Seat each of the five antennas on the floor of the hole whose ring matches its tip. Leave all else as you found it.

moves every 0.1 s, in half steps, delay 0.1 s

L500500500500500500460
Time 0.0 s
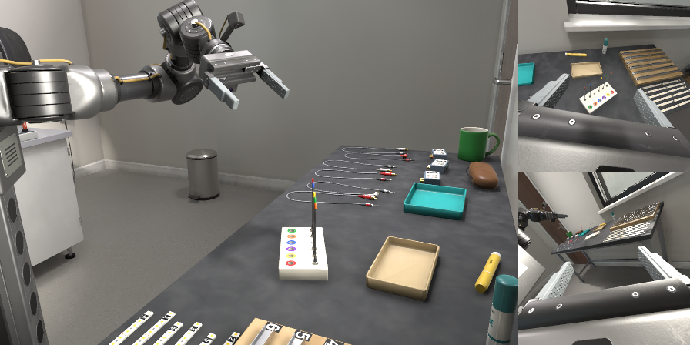C517 R328551343598507516514525404110e222582366 L499523441557550435423505437110e444520535

L501504494500496500460
L505512485501488502460
L507524474501480504460e522462486
L510534465501474504460e530438473
L510538460501468504460e543414456
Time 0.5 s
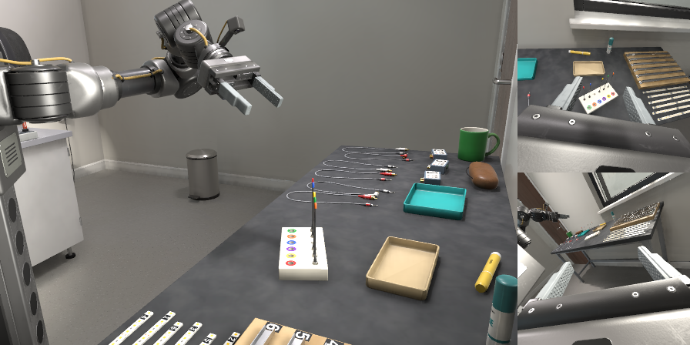C517 R328551343598507516514525404110e222582366 L500526438561551440428504431070e447516533

L507542460501466504460e551396436
L505538463501470504473
L506530472501476504500e551434424
L507526478499480503500e536430427
L506526480499480503500e527418420
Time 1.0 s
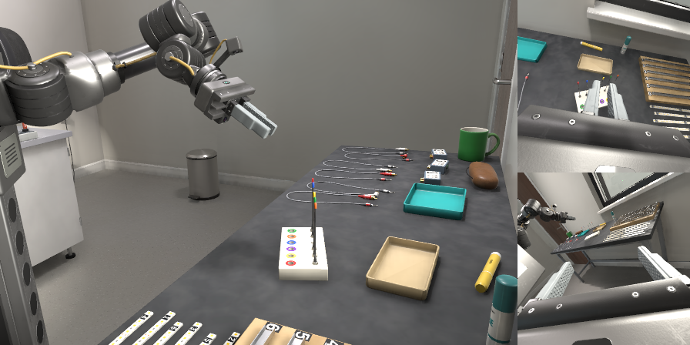C517 R328551343598507516514525404110e222582366 L502537427574554460451502413014e460494517

L505528478501480504500e532430405
L505530475501478504500
L508532476501476504500
L512534478501476504500
L513534480501476504500e517464384
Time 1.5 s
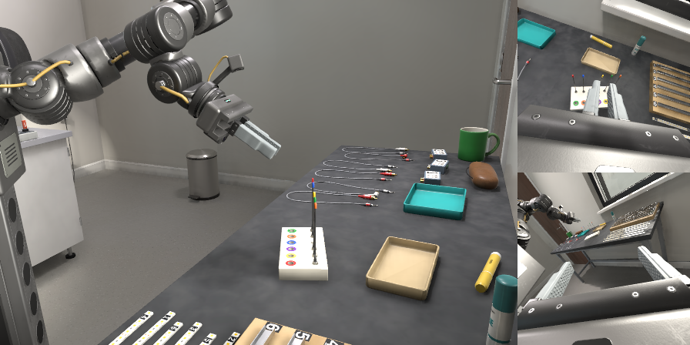C517 R328551343598507516514525404110e222582366 L504545421578557475469500405014e469478491

L512534482501476504500e501452385
L513532484502478503500e494456392
L516528487499482503500e491468413
L513520494499488503500e490480444
L509512499499492503500e493490471
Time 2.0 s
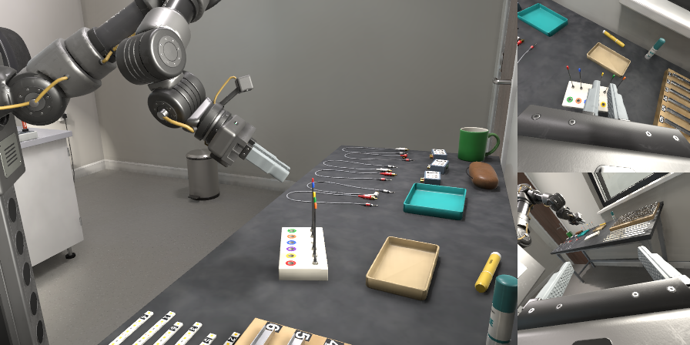C517 R328551342598507516514525404110e222582366 L508553417580559491489500401014e470468462

hold
hold
hold
hold
L510506501e502504503
L522514500e505508504
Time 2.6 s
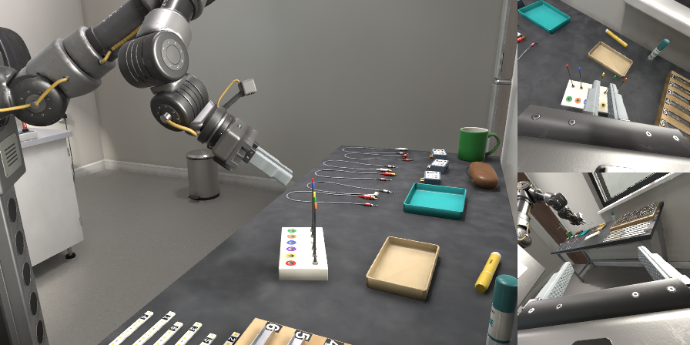C517 R328551343598507516514525404110e222582366 L509554417580560493491500400014e470467459

L535524499e509514506
L543530496
L543532496
L537532498
L526524500
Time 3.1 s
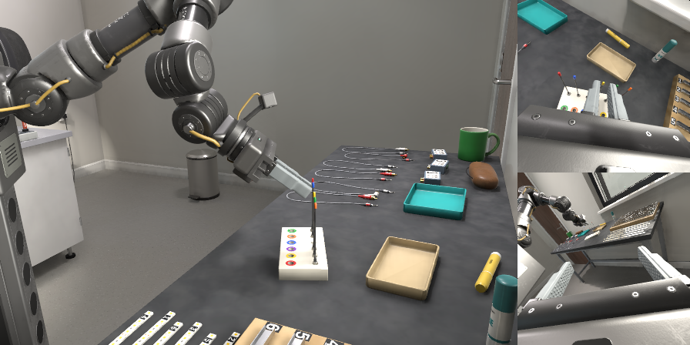C517 R328551343598507516514525404110e222582366 L518560416579560493491500400014e473473461

L516514499
hold
hold
hold
hold
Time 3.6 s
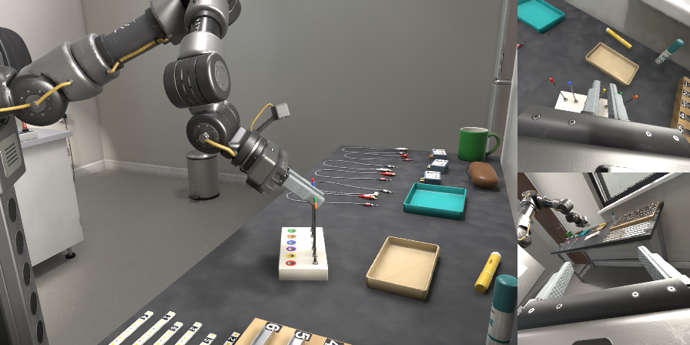C517 R328551343598507516514525404110e222582366 L522564416579560493491500400014e475477463

L500500500502500499486
hold
L500500500500500500500
hold
L500498500
L500492500
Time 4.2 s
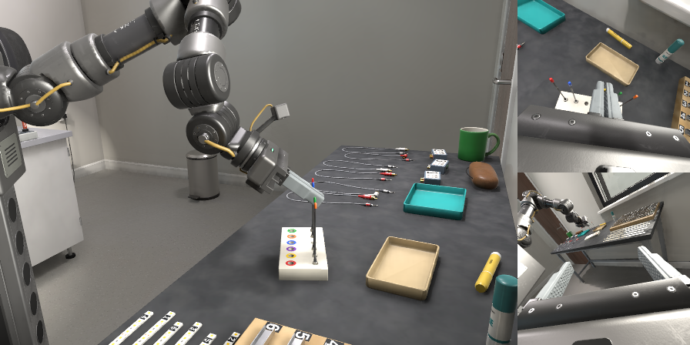C517 R328551343598507516514525404110e222582366 L522564416580560493491500400003e475477463

L500484500
L498474501
L497468499
L486472493
L471482485
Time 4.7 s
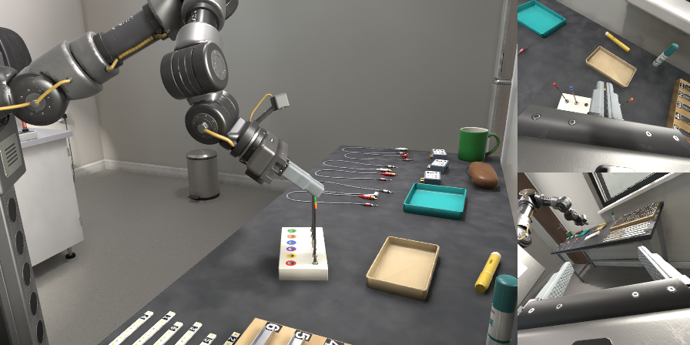C517 R328551343598507516514525404110e222582366 L522559416580560493491500400003e473474464

L460492478
L457500478
L467506483e485480443
L479512490e487484454
L490516495e491492465
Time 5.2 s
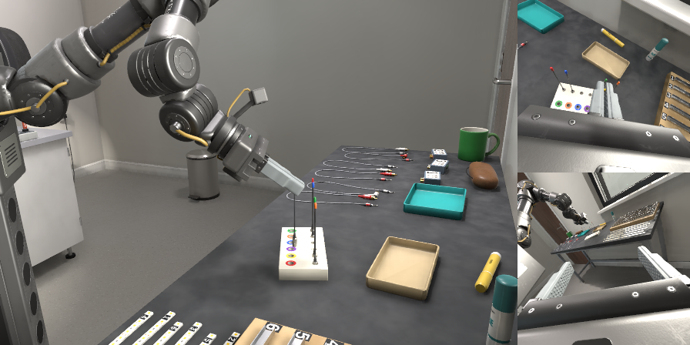C517 R328551343598507516514525404110e222582366 L513557411580560493491500400003e470468452

L496514498e495496477
L500508500e498498489
Le499498498
hold
hold
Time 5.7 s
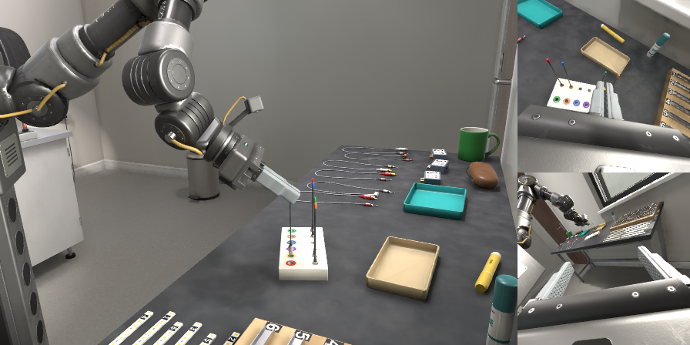C517 R328551343598507516514525404110e222582366 L512560410580560493491500400003e469466446

L500502500
L500506500
L500510500
L500512500
L500512500
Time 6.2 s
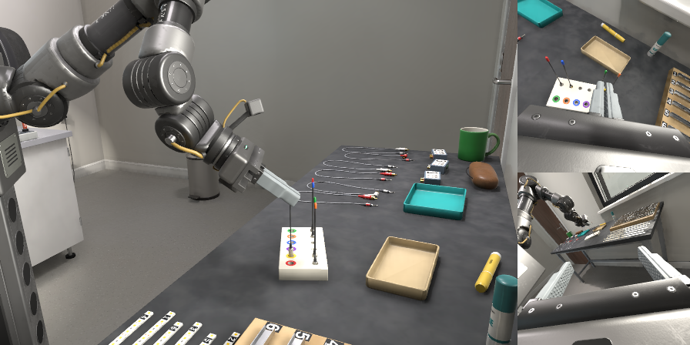C517 R328551343598507516514525404110e222582366 L512561410580560493491500400003e469467445

L500512500
L500512500
hold
L498504501
hold
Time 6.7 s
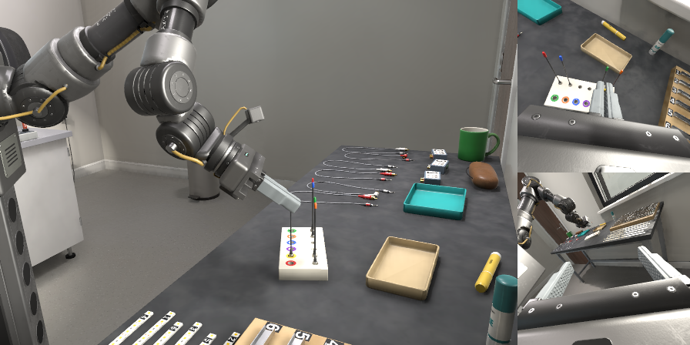C517 R328551343598507516514525404110e222582366 L512564410580560493491500400003e470469444

hold
hold
L502502499500500500511
hold
hold
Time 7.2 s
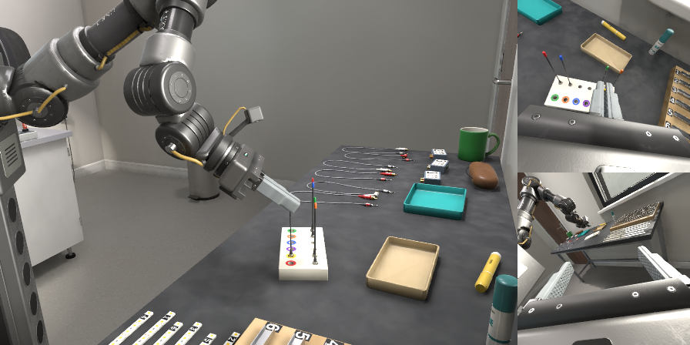C517 R328551343598507516514525404110e222582366 L512564410580560493491500400008e470469443

hold
hold
hold
L512496500
L526494500
L538496499
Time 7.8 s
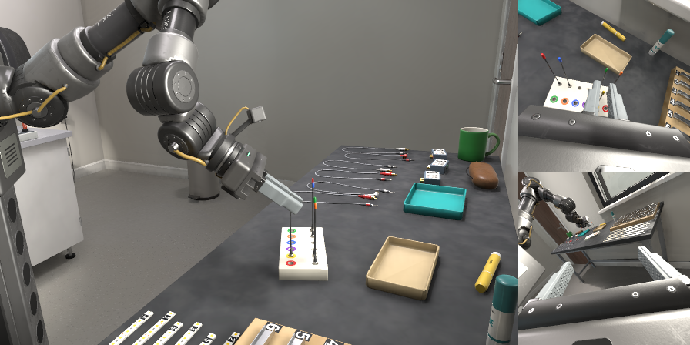C517 R328551343598507516514525404110e222582366 L512564410580560493491500400014e470470444

L541500497
L534502497
L521500499
L509500499
hold
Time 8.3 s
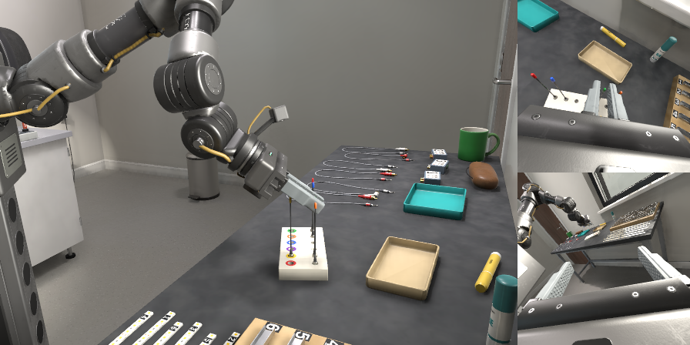C517 R328551343598507516514525404110e222582366 L522564410580560493491500400014e473473452

hold
hold
L500500500500500500486
hold
hold
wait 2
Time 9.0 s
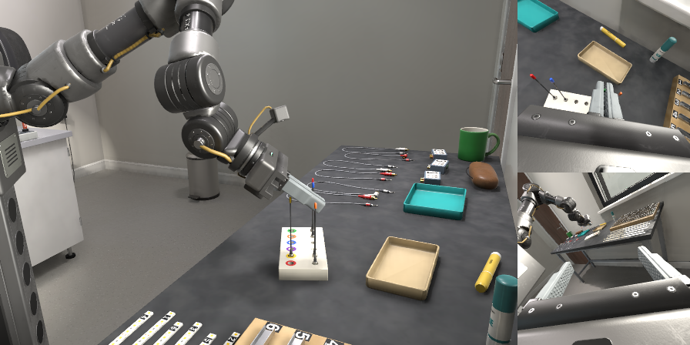C517 R328551343598507516514525404110e222582366 L522564409580560493491500400003e473473452

hold
L498494501
L498488501
L500478500
L500470500
L497470507
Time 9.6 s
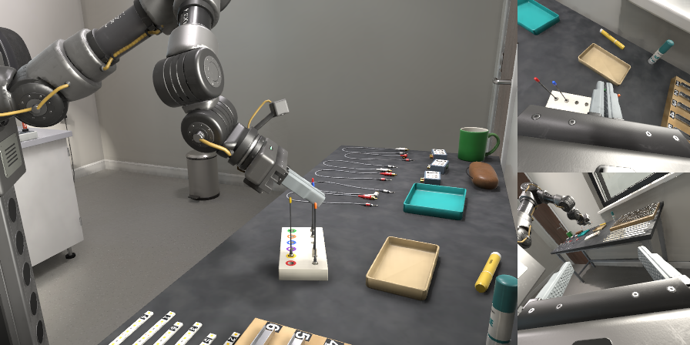C517 R328551343598507516514525404110e222582366 L522561410580560493491500400003e472472453

L494478520
L487488539
L482496560
L479500571
L480500575e485490565
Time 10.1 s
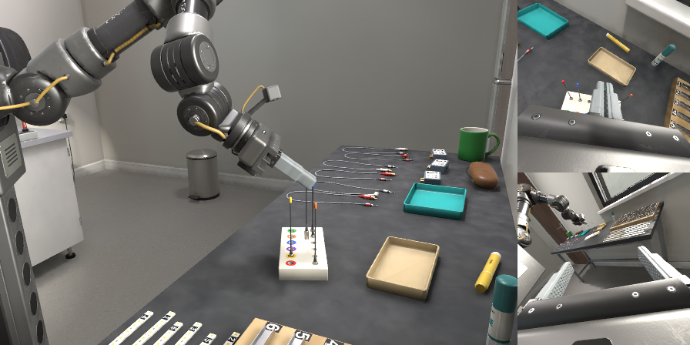C517 R328551343598507516514525404110e222582366 L518557419580560493491500400003e470468463

L480500568
L483500554
L487504539
L493510526
L497514514
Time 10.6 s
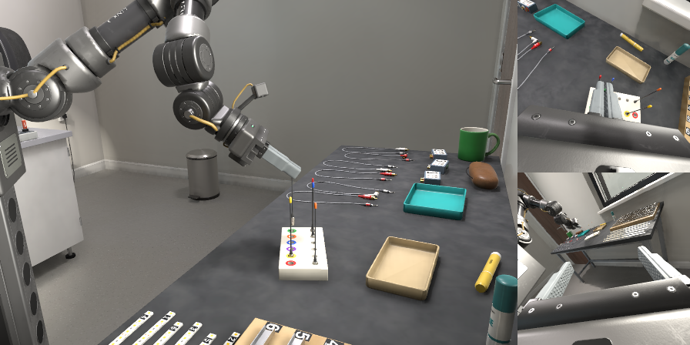C517 R328551343598507516514525404110e222582366 L514557434580560493491500400003e467467477

L499514506
L501510502
L500506500
hold
hold
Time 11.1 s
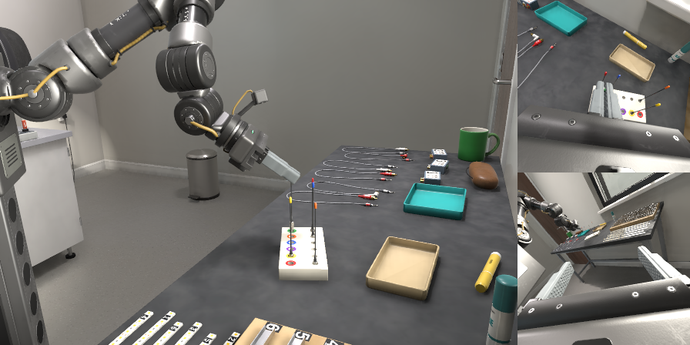C517 R328551343598507516514525404110e222582366 L514560435580560493491500400003e468469478

hold
L500502500
L500506500
L500510500
L500512500
L500512500
L500510500
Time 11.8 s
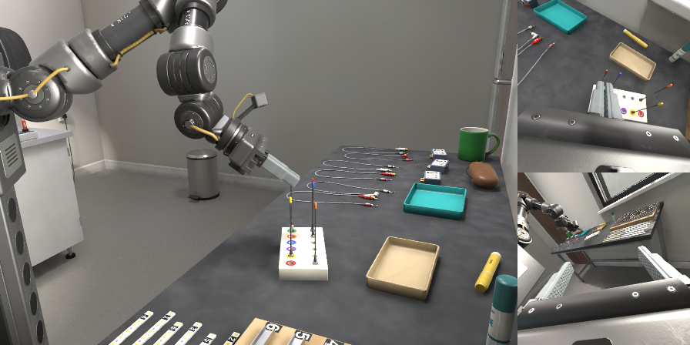C517 R328551343598507516514525404110e222582366 L514562435580560493491500400003e469470478

L500510500
L500508500
hold
hold
L498502501500500500511
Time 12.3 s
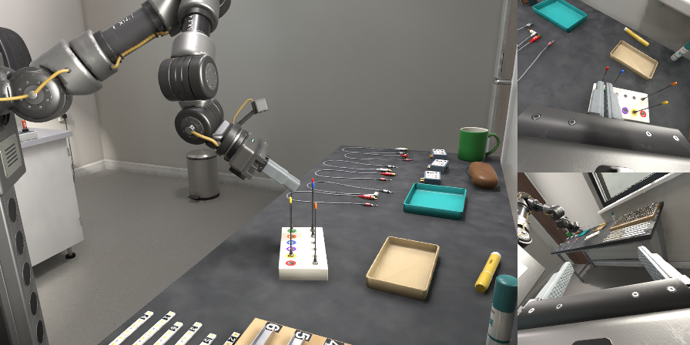C517 R328551343598507516514525404110e222582366 L514564435580560493491500400003e470472477

hold
hold
hold
hold
hold
L513496498
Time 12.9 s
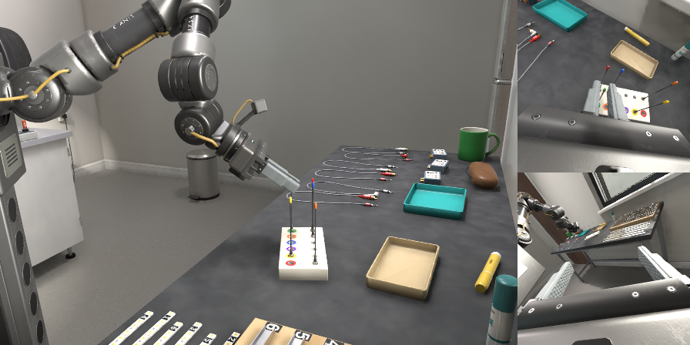C517 R328551343598507516514525404110e222582366 L514564435580560493491500400014e470472477

L529494498
L538496497
L541498497
L532500498
L519502497498500501500
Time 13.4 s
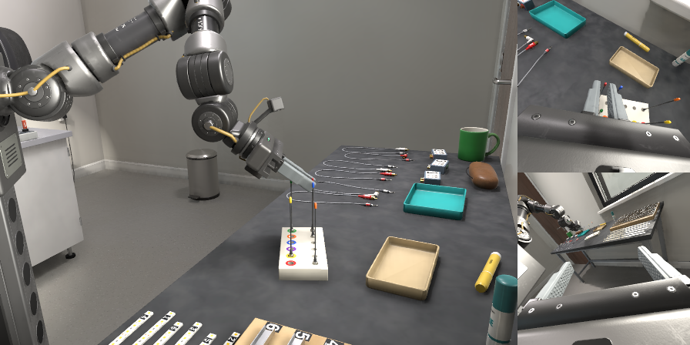C517 R328551343598507516514525404110e222582366 L522564435580560493491500400014e470474482

L509502499
hold
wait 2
L500500500500500500486
hold
hold
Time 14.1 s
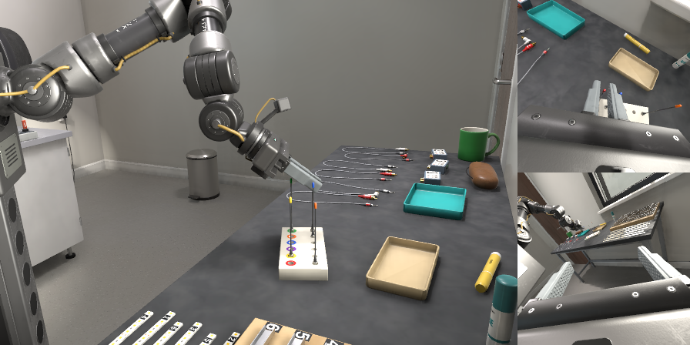C517 R328551343598507516514525404110e222582366 L524564434579560493491500400014e470475483

hold
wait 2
L498494501
L498488501
L500478500
L500470500
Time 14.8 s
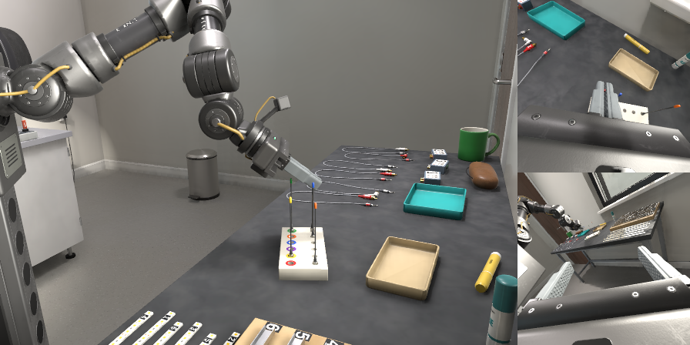C517 R328551343598507516514525404110e222582366 L524563435579560493491500400003e470475484

L493470497
L480478491
L471488474
L473494448
L480500429
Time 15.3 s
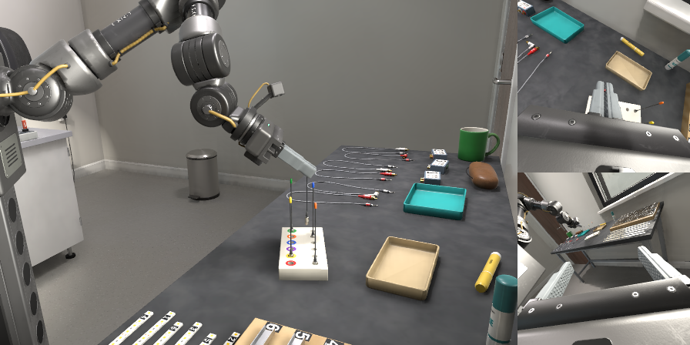C517 R328551343598507516514525404110e222582366 L520557432580560493491499400003e468469481

L490502423e513494403
L492500422
L488498422
L482500433
L476500449
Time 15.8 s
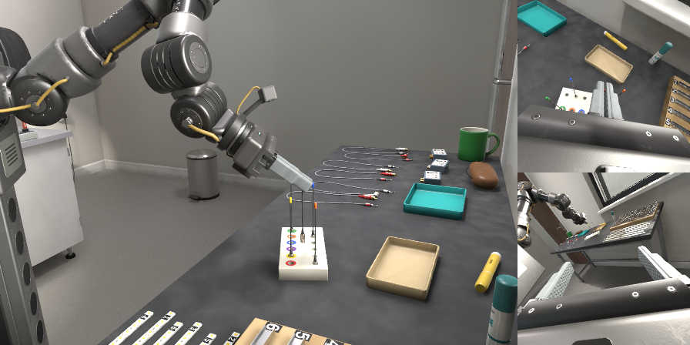C517 R328551343598507516514525404110e222582366 L517557412580560493492500400003e470467455

L475504469
L479510485
L486514497
L496514501
L498510501
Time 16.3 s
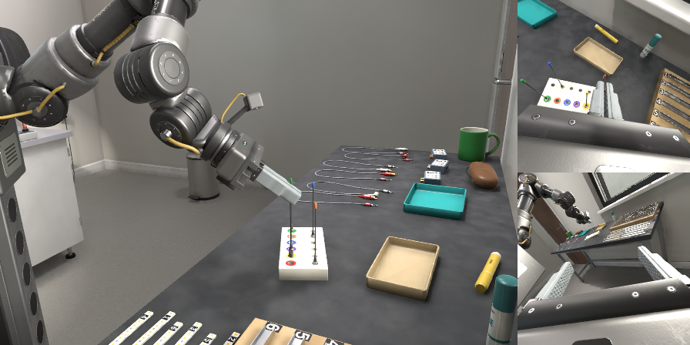C517 R328551343598507516514525404110e222582366 L511558404580560493491500400003e468466442

L500504500
hold
hold
hold
L500506500
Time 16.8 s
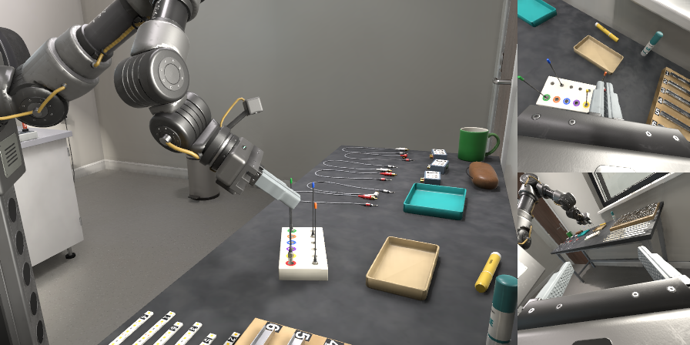C517 R328551343598507516514525404110e222582366 L511560404579560493491500400003e468467441

L500510500
L500512500
L498512501
L498510501
L500510500
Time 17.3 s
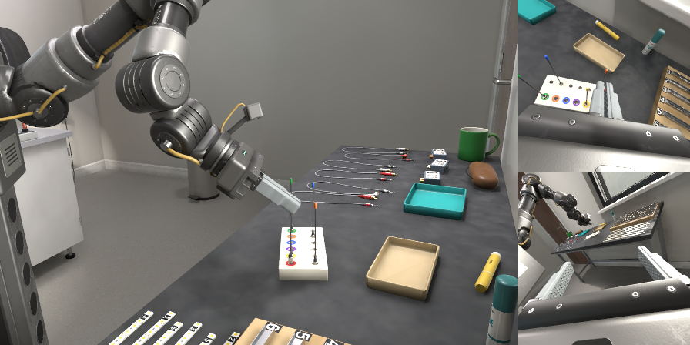C517 R328551343598507516514525404110e222582366 L511562404579560493491500400003e469469440

L500510500
L500508500
L500502500
hold
hold
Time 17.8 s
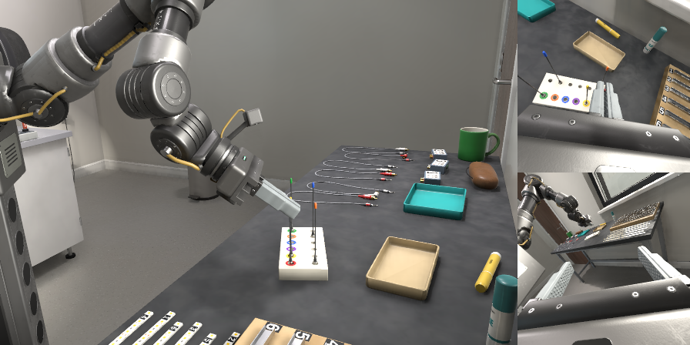C517 R328551343598507516514525404110e222582366 L511564404580560493491500400003e469470438

L500502500500500500511
hold
hold
hold
hold
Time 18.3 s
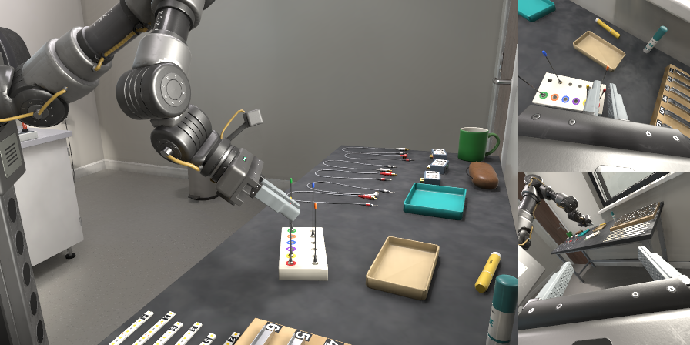C517 R328551343598507516514525404110e222582366 L511564404580560493491500400014e469470438

hold
L513496498
L528494499
L539496498
L541498497
L533500495
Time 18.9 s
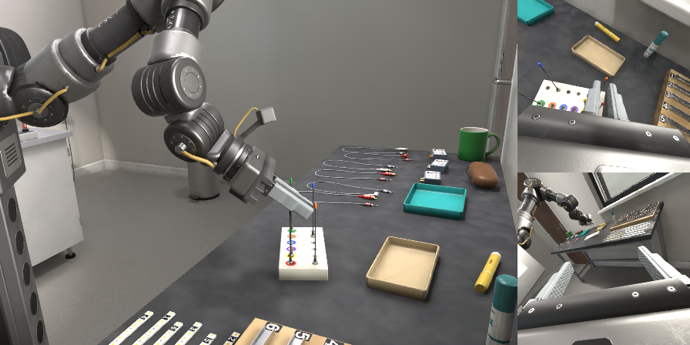C517 R328551343598507516514525404110e222582366 L517564404579560493491500400014e471471443

L521502499
hold
hold
hold
hold
L500500500502500499486
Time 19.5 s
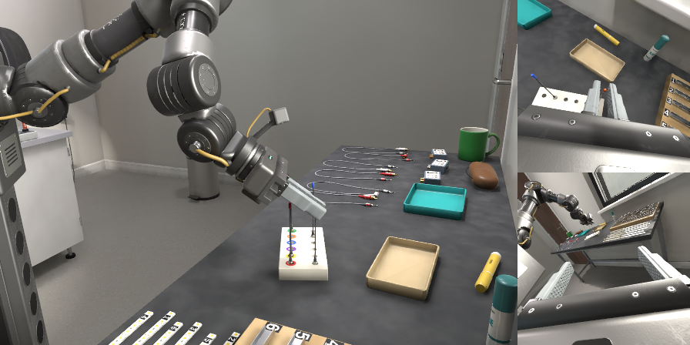C517 R328551343598507516514525404110e222582366 L521564403580560493491500400014e473473446

hold
hold
hold
L500498500
L500492500
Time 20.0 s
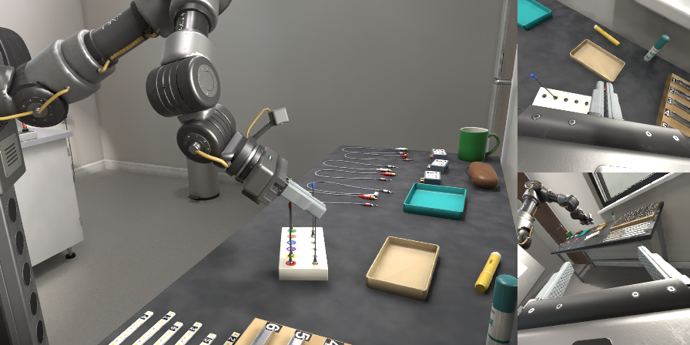C517 R328551343598507516514525404110e222582366 L521564403580560493491500400003e473473445

L500482500
L500474500
L499470503
L495474515
L491482530
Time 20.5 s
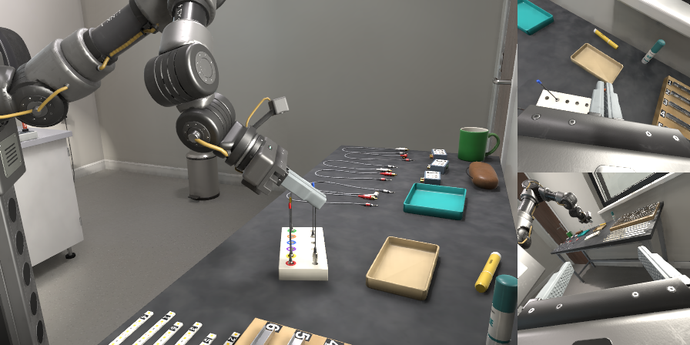C517 R328551343598507516514525404110e222582366 L521559404580560493491500400003e471470448

L485492550
L480498565
L479500574
L479500571
L483500561e489492553
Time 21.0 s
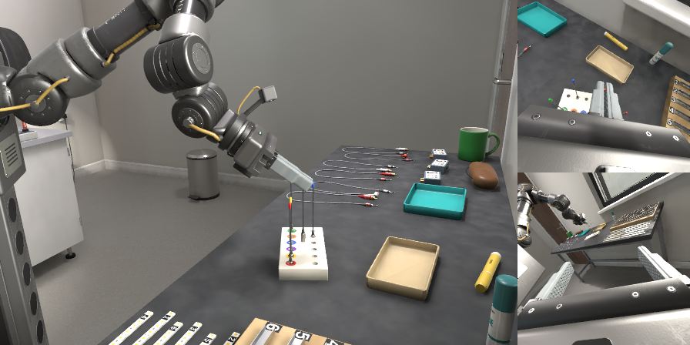C517 R328551343598507516514525404110e222582366 L517557415580560493491500400003e471469462

L486500548e490492540
L490506533e496500527
L494512520e503506512
R500500500 L498516508e506508501
L499514503e507508496
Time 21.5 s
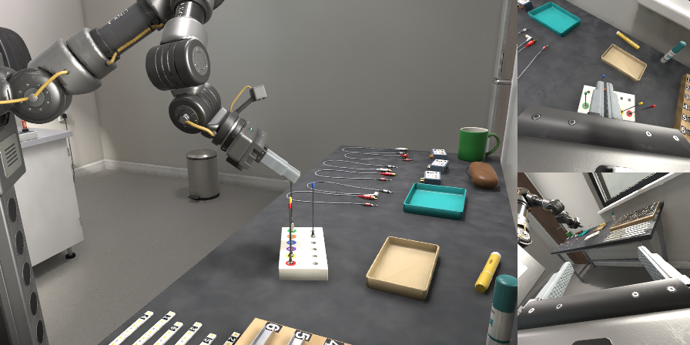C517 R328551343598507516514525404110e222582366 L513558429580560493491500400003e469469472

L500510500e505506497
L500502500e503502501
Le501500502
hold
hold
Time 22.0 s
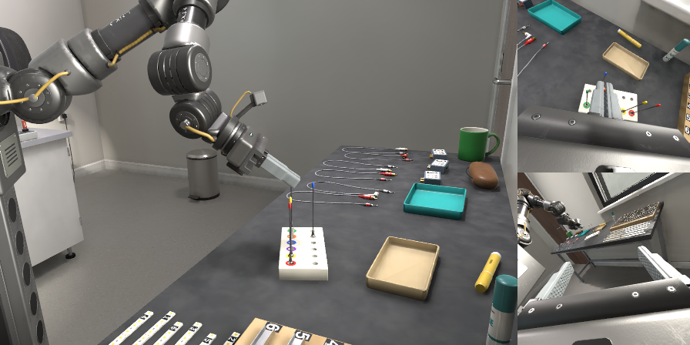C517 R328551343598507516514525404110e222582366 L513560429580560493491500400003e470470471

L500504500
L500510500
L500512500
L500512500
L500512500
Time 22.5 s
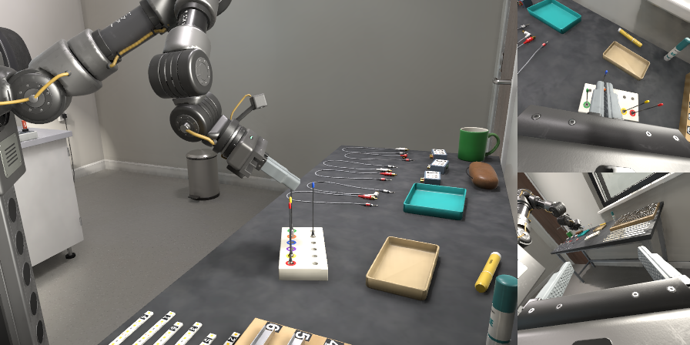C517 R328551343598507516514525404110e222582366 L513562429580560493491500400003e471471471

L500510500
L500510500
hold
hold
hold
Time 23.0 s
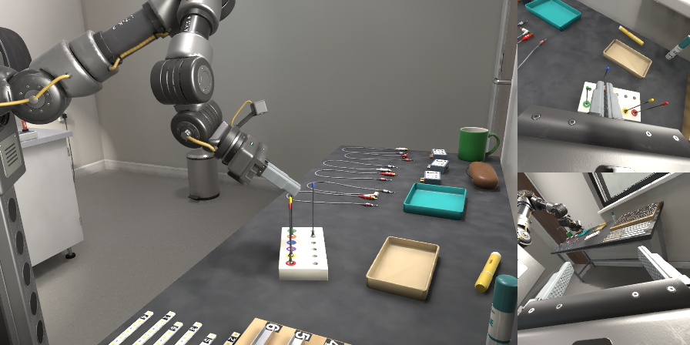C517 R328551343598507516514525404110e222582366 L514564429580560493491500400003e472473470

L500502500500500500511
hold
hold
hold
hold
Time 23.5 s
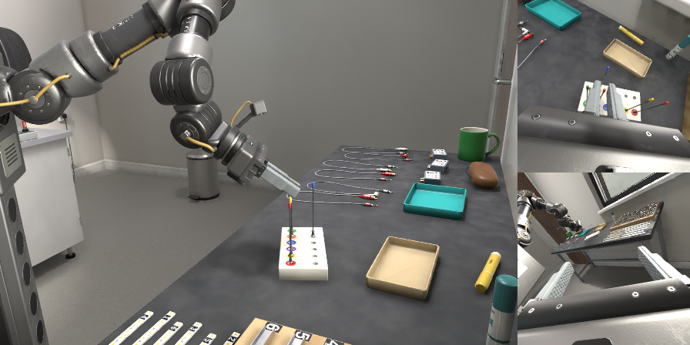C517 R328551343598507516514525404110e222582366 L513564429580560493491500400014e473473469

hold
L512496500
L525494498
L537496498498500501500
L541498497
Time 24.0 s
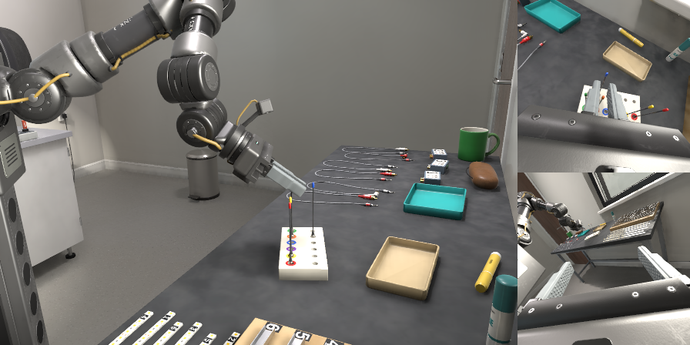C517 R328551343598507516514525404110e222582366 L516564429580560493491500400014e473474472

L532500498
L519502497
L508502497
hold
hold
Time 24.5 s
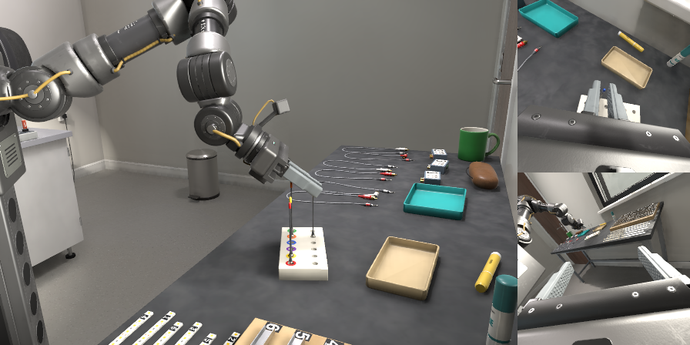C517 R328551343598507516514525404110e222582366 L523564428580560493491500400014e473477477

L500498500500500500486
hold
L500500500
hold
hold
L500492500
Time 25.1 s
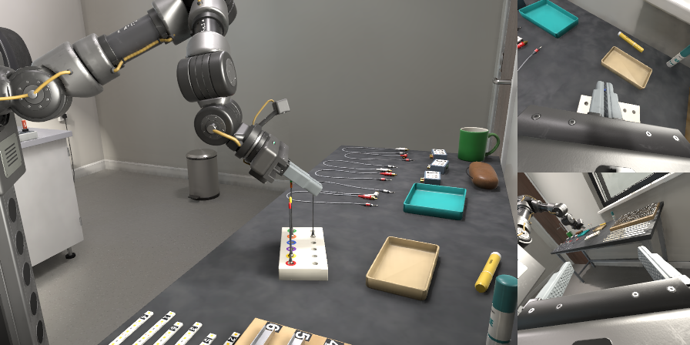C517 R328551343598507516514525404110e222582366 L523564428580560493491500400003e473477477

L500484500
L500474500
L497470499
L486472493
L471482485
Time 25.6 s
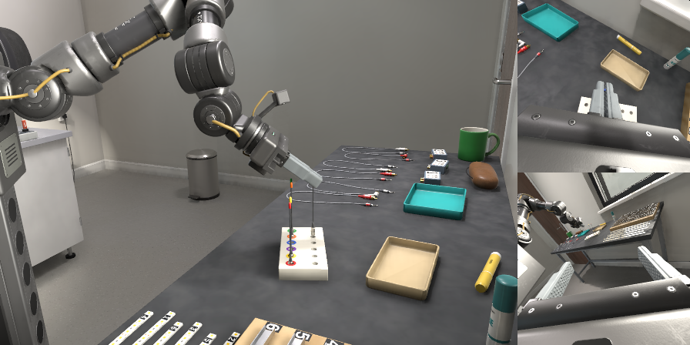C517 R328551343598507516514525404110e222582366 L523559428580560493491500400003e471473478

L461492480
L457500478
L465506482
L479512490
L492516495
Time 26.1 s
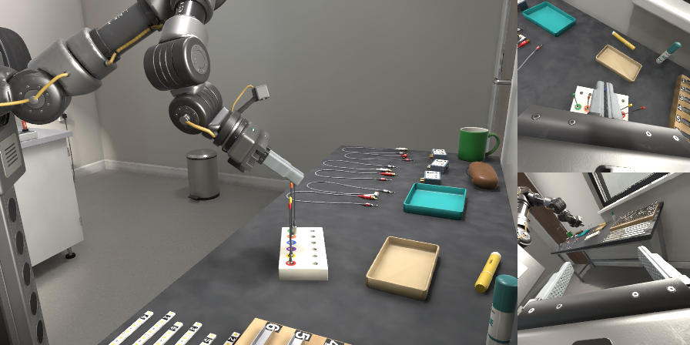C517 R328551343598507516514525404110e222582366 L514557424580560493491500400003e470469467

L499514498
L500508500
hold
hold
hold
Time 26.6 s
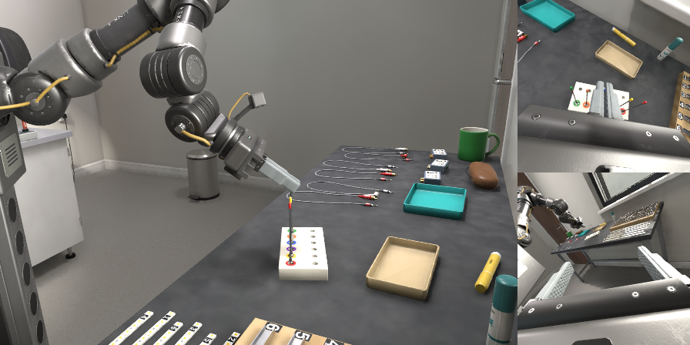C517 R328551343598507516514525404110e222582366 L513560423580560493491500400003e471470464

hold
L500504500
L500510500
L500512500
L500512500
L498510501
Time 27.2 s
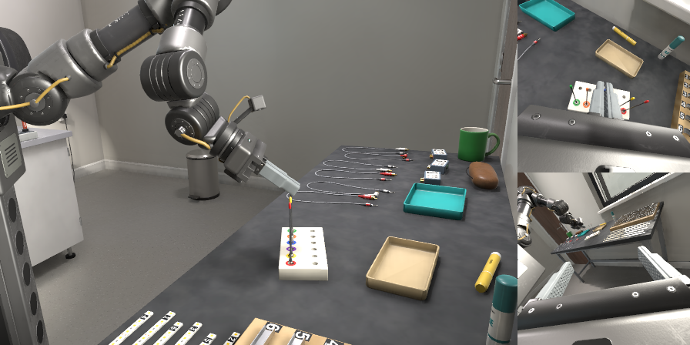C517 R328551343598507516514525404110e222582366 L513561423580560493491500400003e472471463

L498510501
L500510500
hold
L500504500
hold
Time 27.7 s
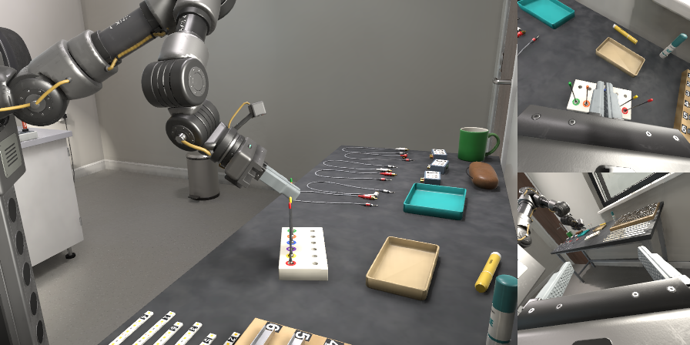C517 R328551343598507516514525404110e222582366 L513564423580560493491500400003e473473462

hold
L502500499500500500500
hold
hold
hold
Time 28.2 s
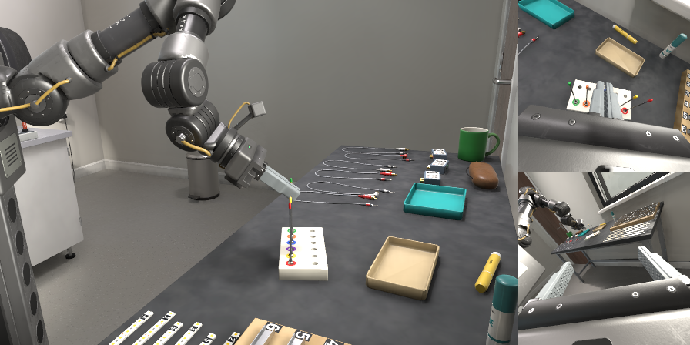C517 R328551343598507516514525404110e222582366 L513564423580560493491500400003e473473462

hold
L500500500500500500511
hold
hold
hold
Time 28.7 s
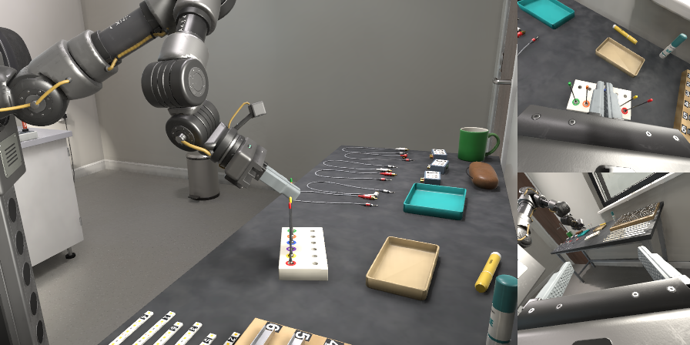C517 R328551343598507516514525404110e222582366 L513564423580560493491500400006e473473462

L498496501
L498482501501500502500
L496462501
L494438502
L489420502
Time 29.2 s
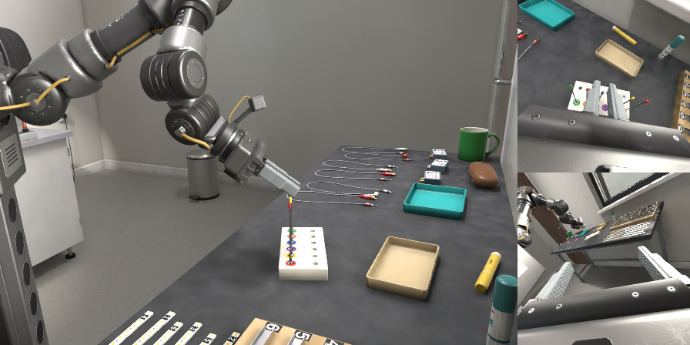C517 R328551343598507516514525404110e222582366 L512560423579560493491500400014e471470464

L482414502
L477420501
L477436501
L479454501
L485470503
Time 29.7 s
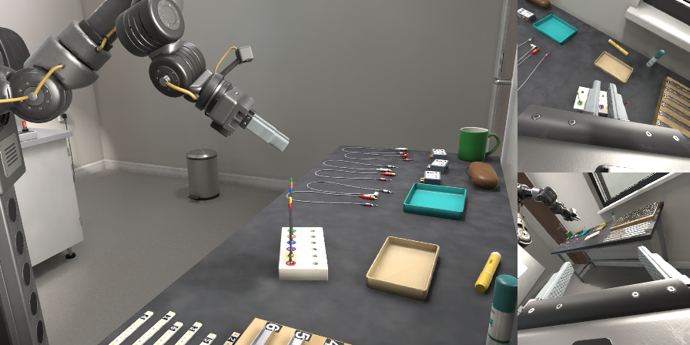C517 R328551343598507516514525404110e222582366 L508540423580560493491500400014e459455471

L489484502
hold
hold
hold
hold
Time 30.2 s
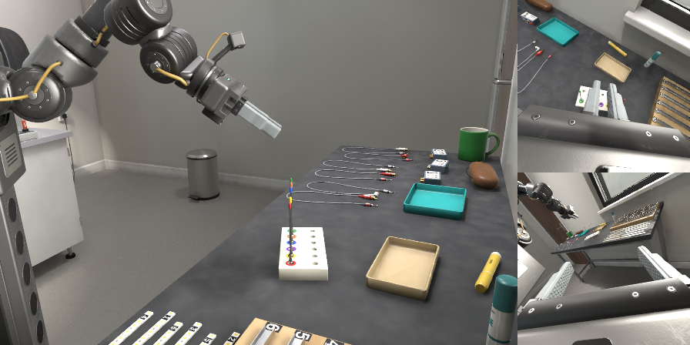C517 R328551343598507516514525404110e222582366 L505535424580560493491500400014e456452472

hold
hold
hold
hold
hold
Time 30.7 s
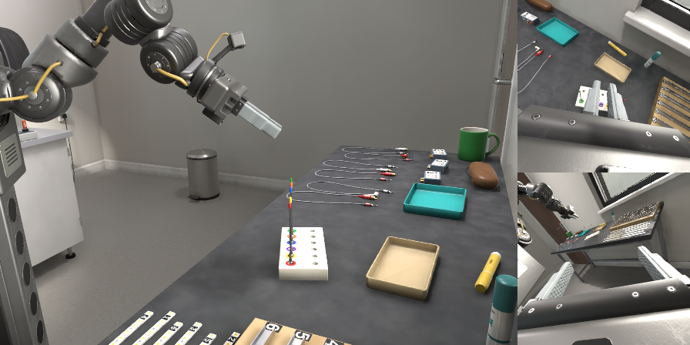C517 R328551343598507516514525404110e222582366 L505536424580560493491500400014e456452472

hold
hold
hold
hold
hold
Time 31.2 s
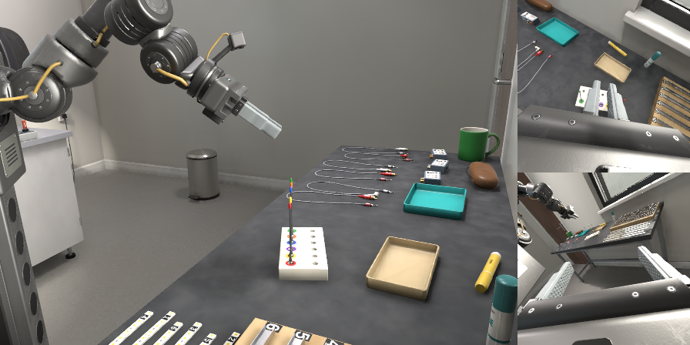C517 R328551343598507516514525404110e222582366 L505536424580560493491500400014e456452472

done
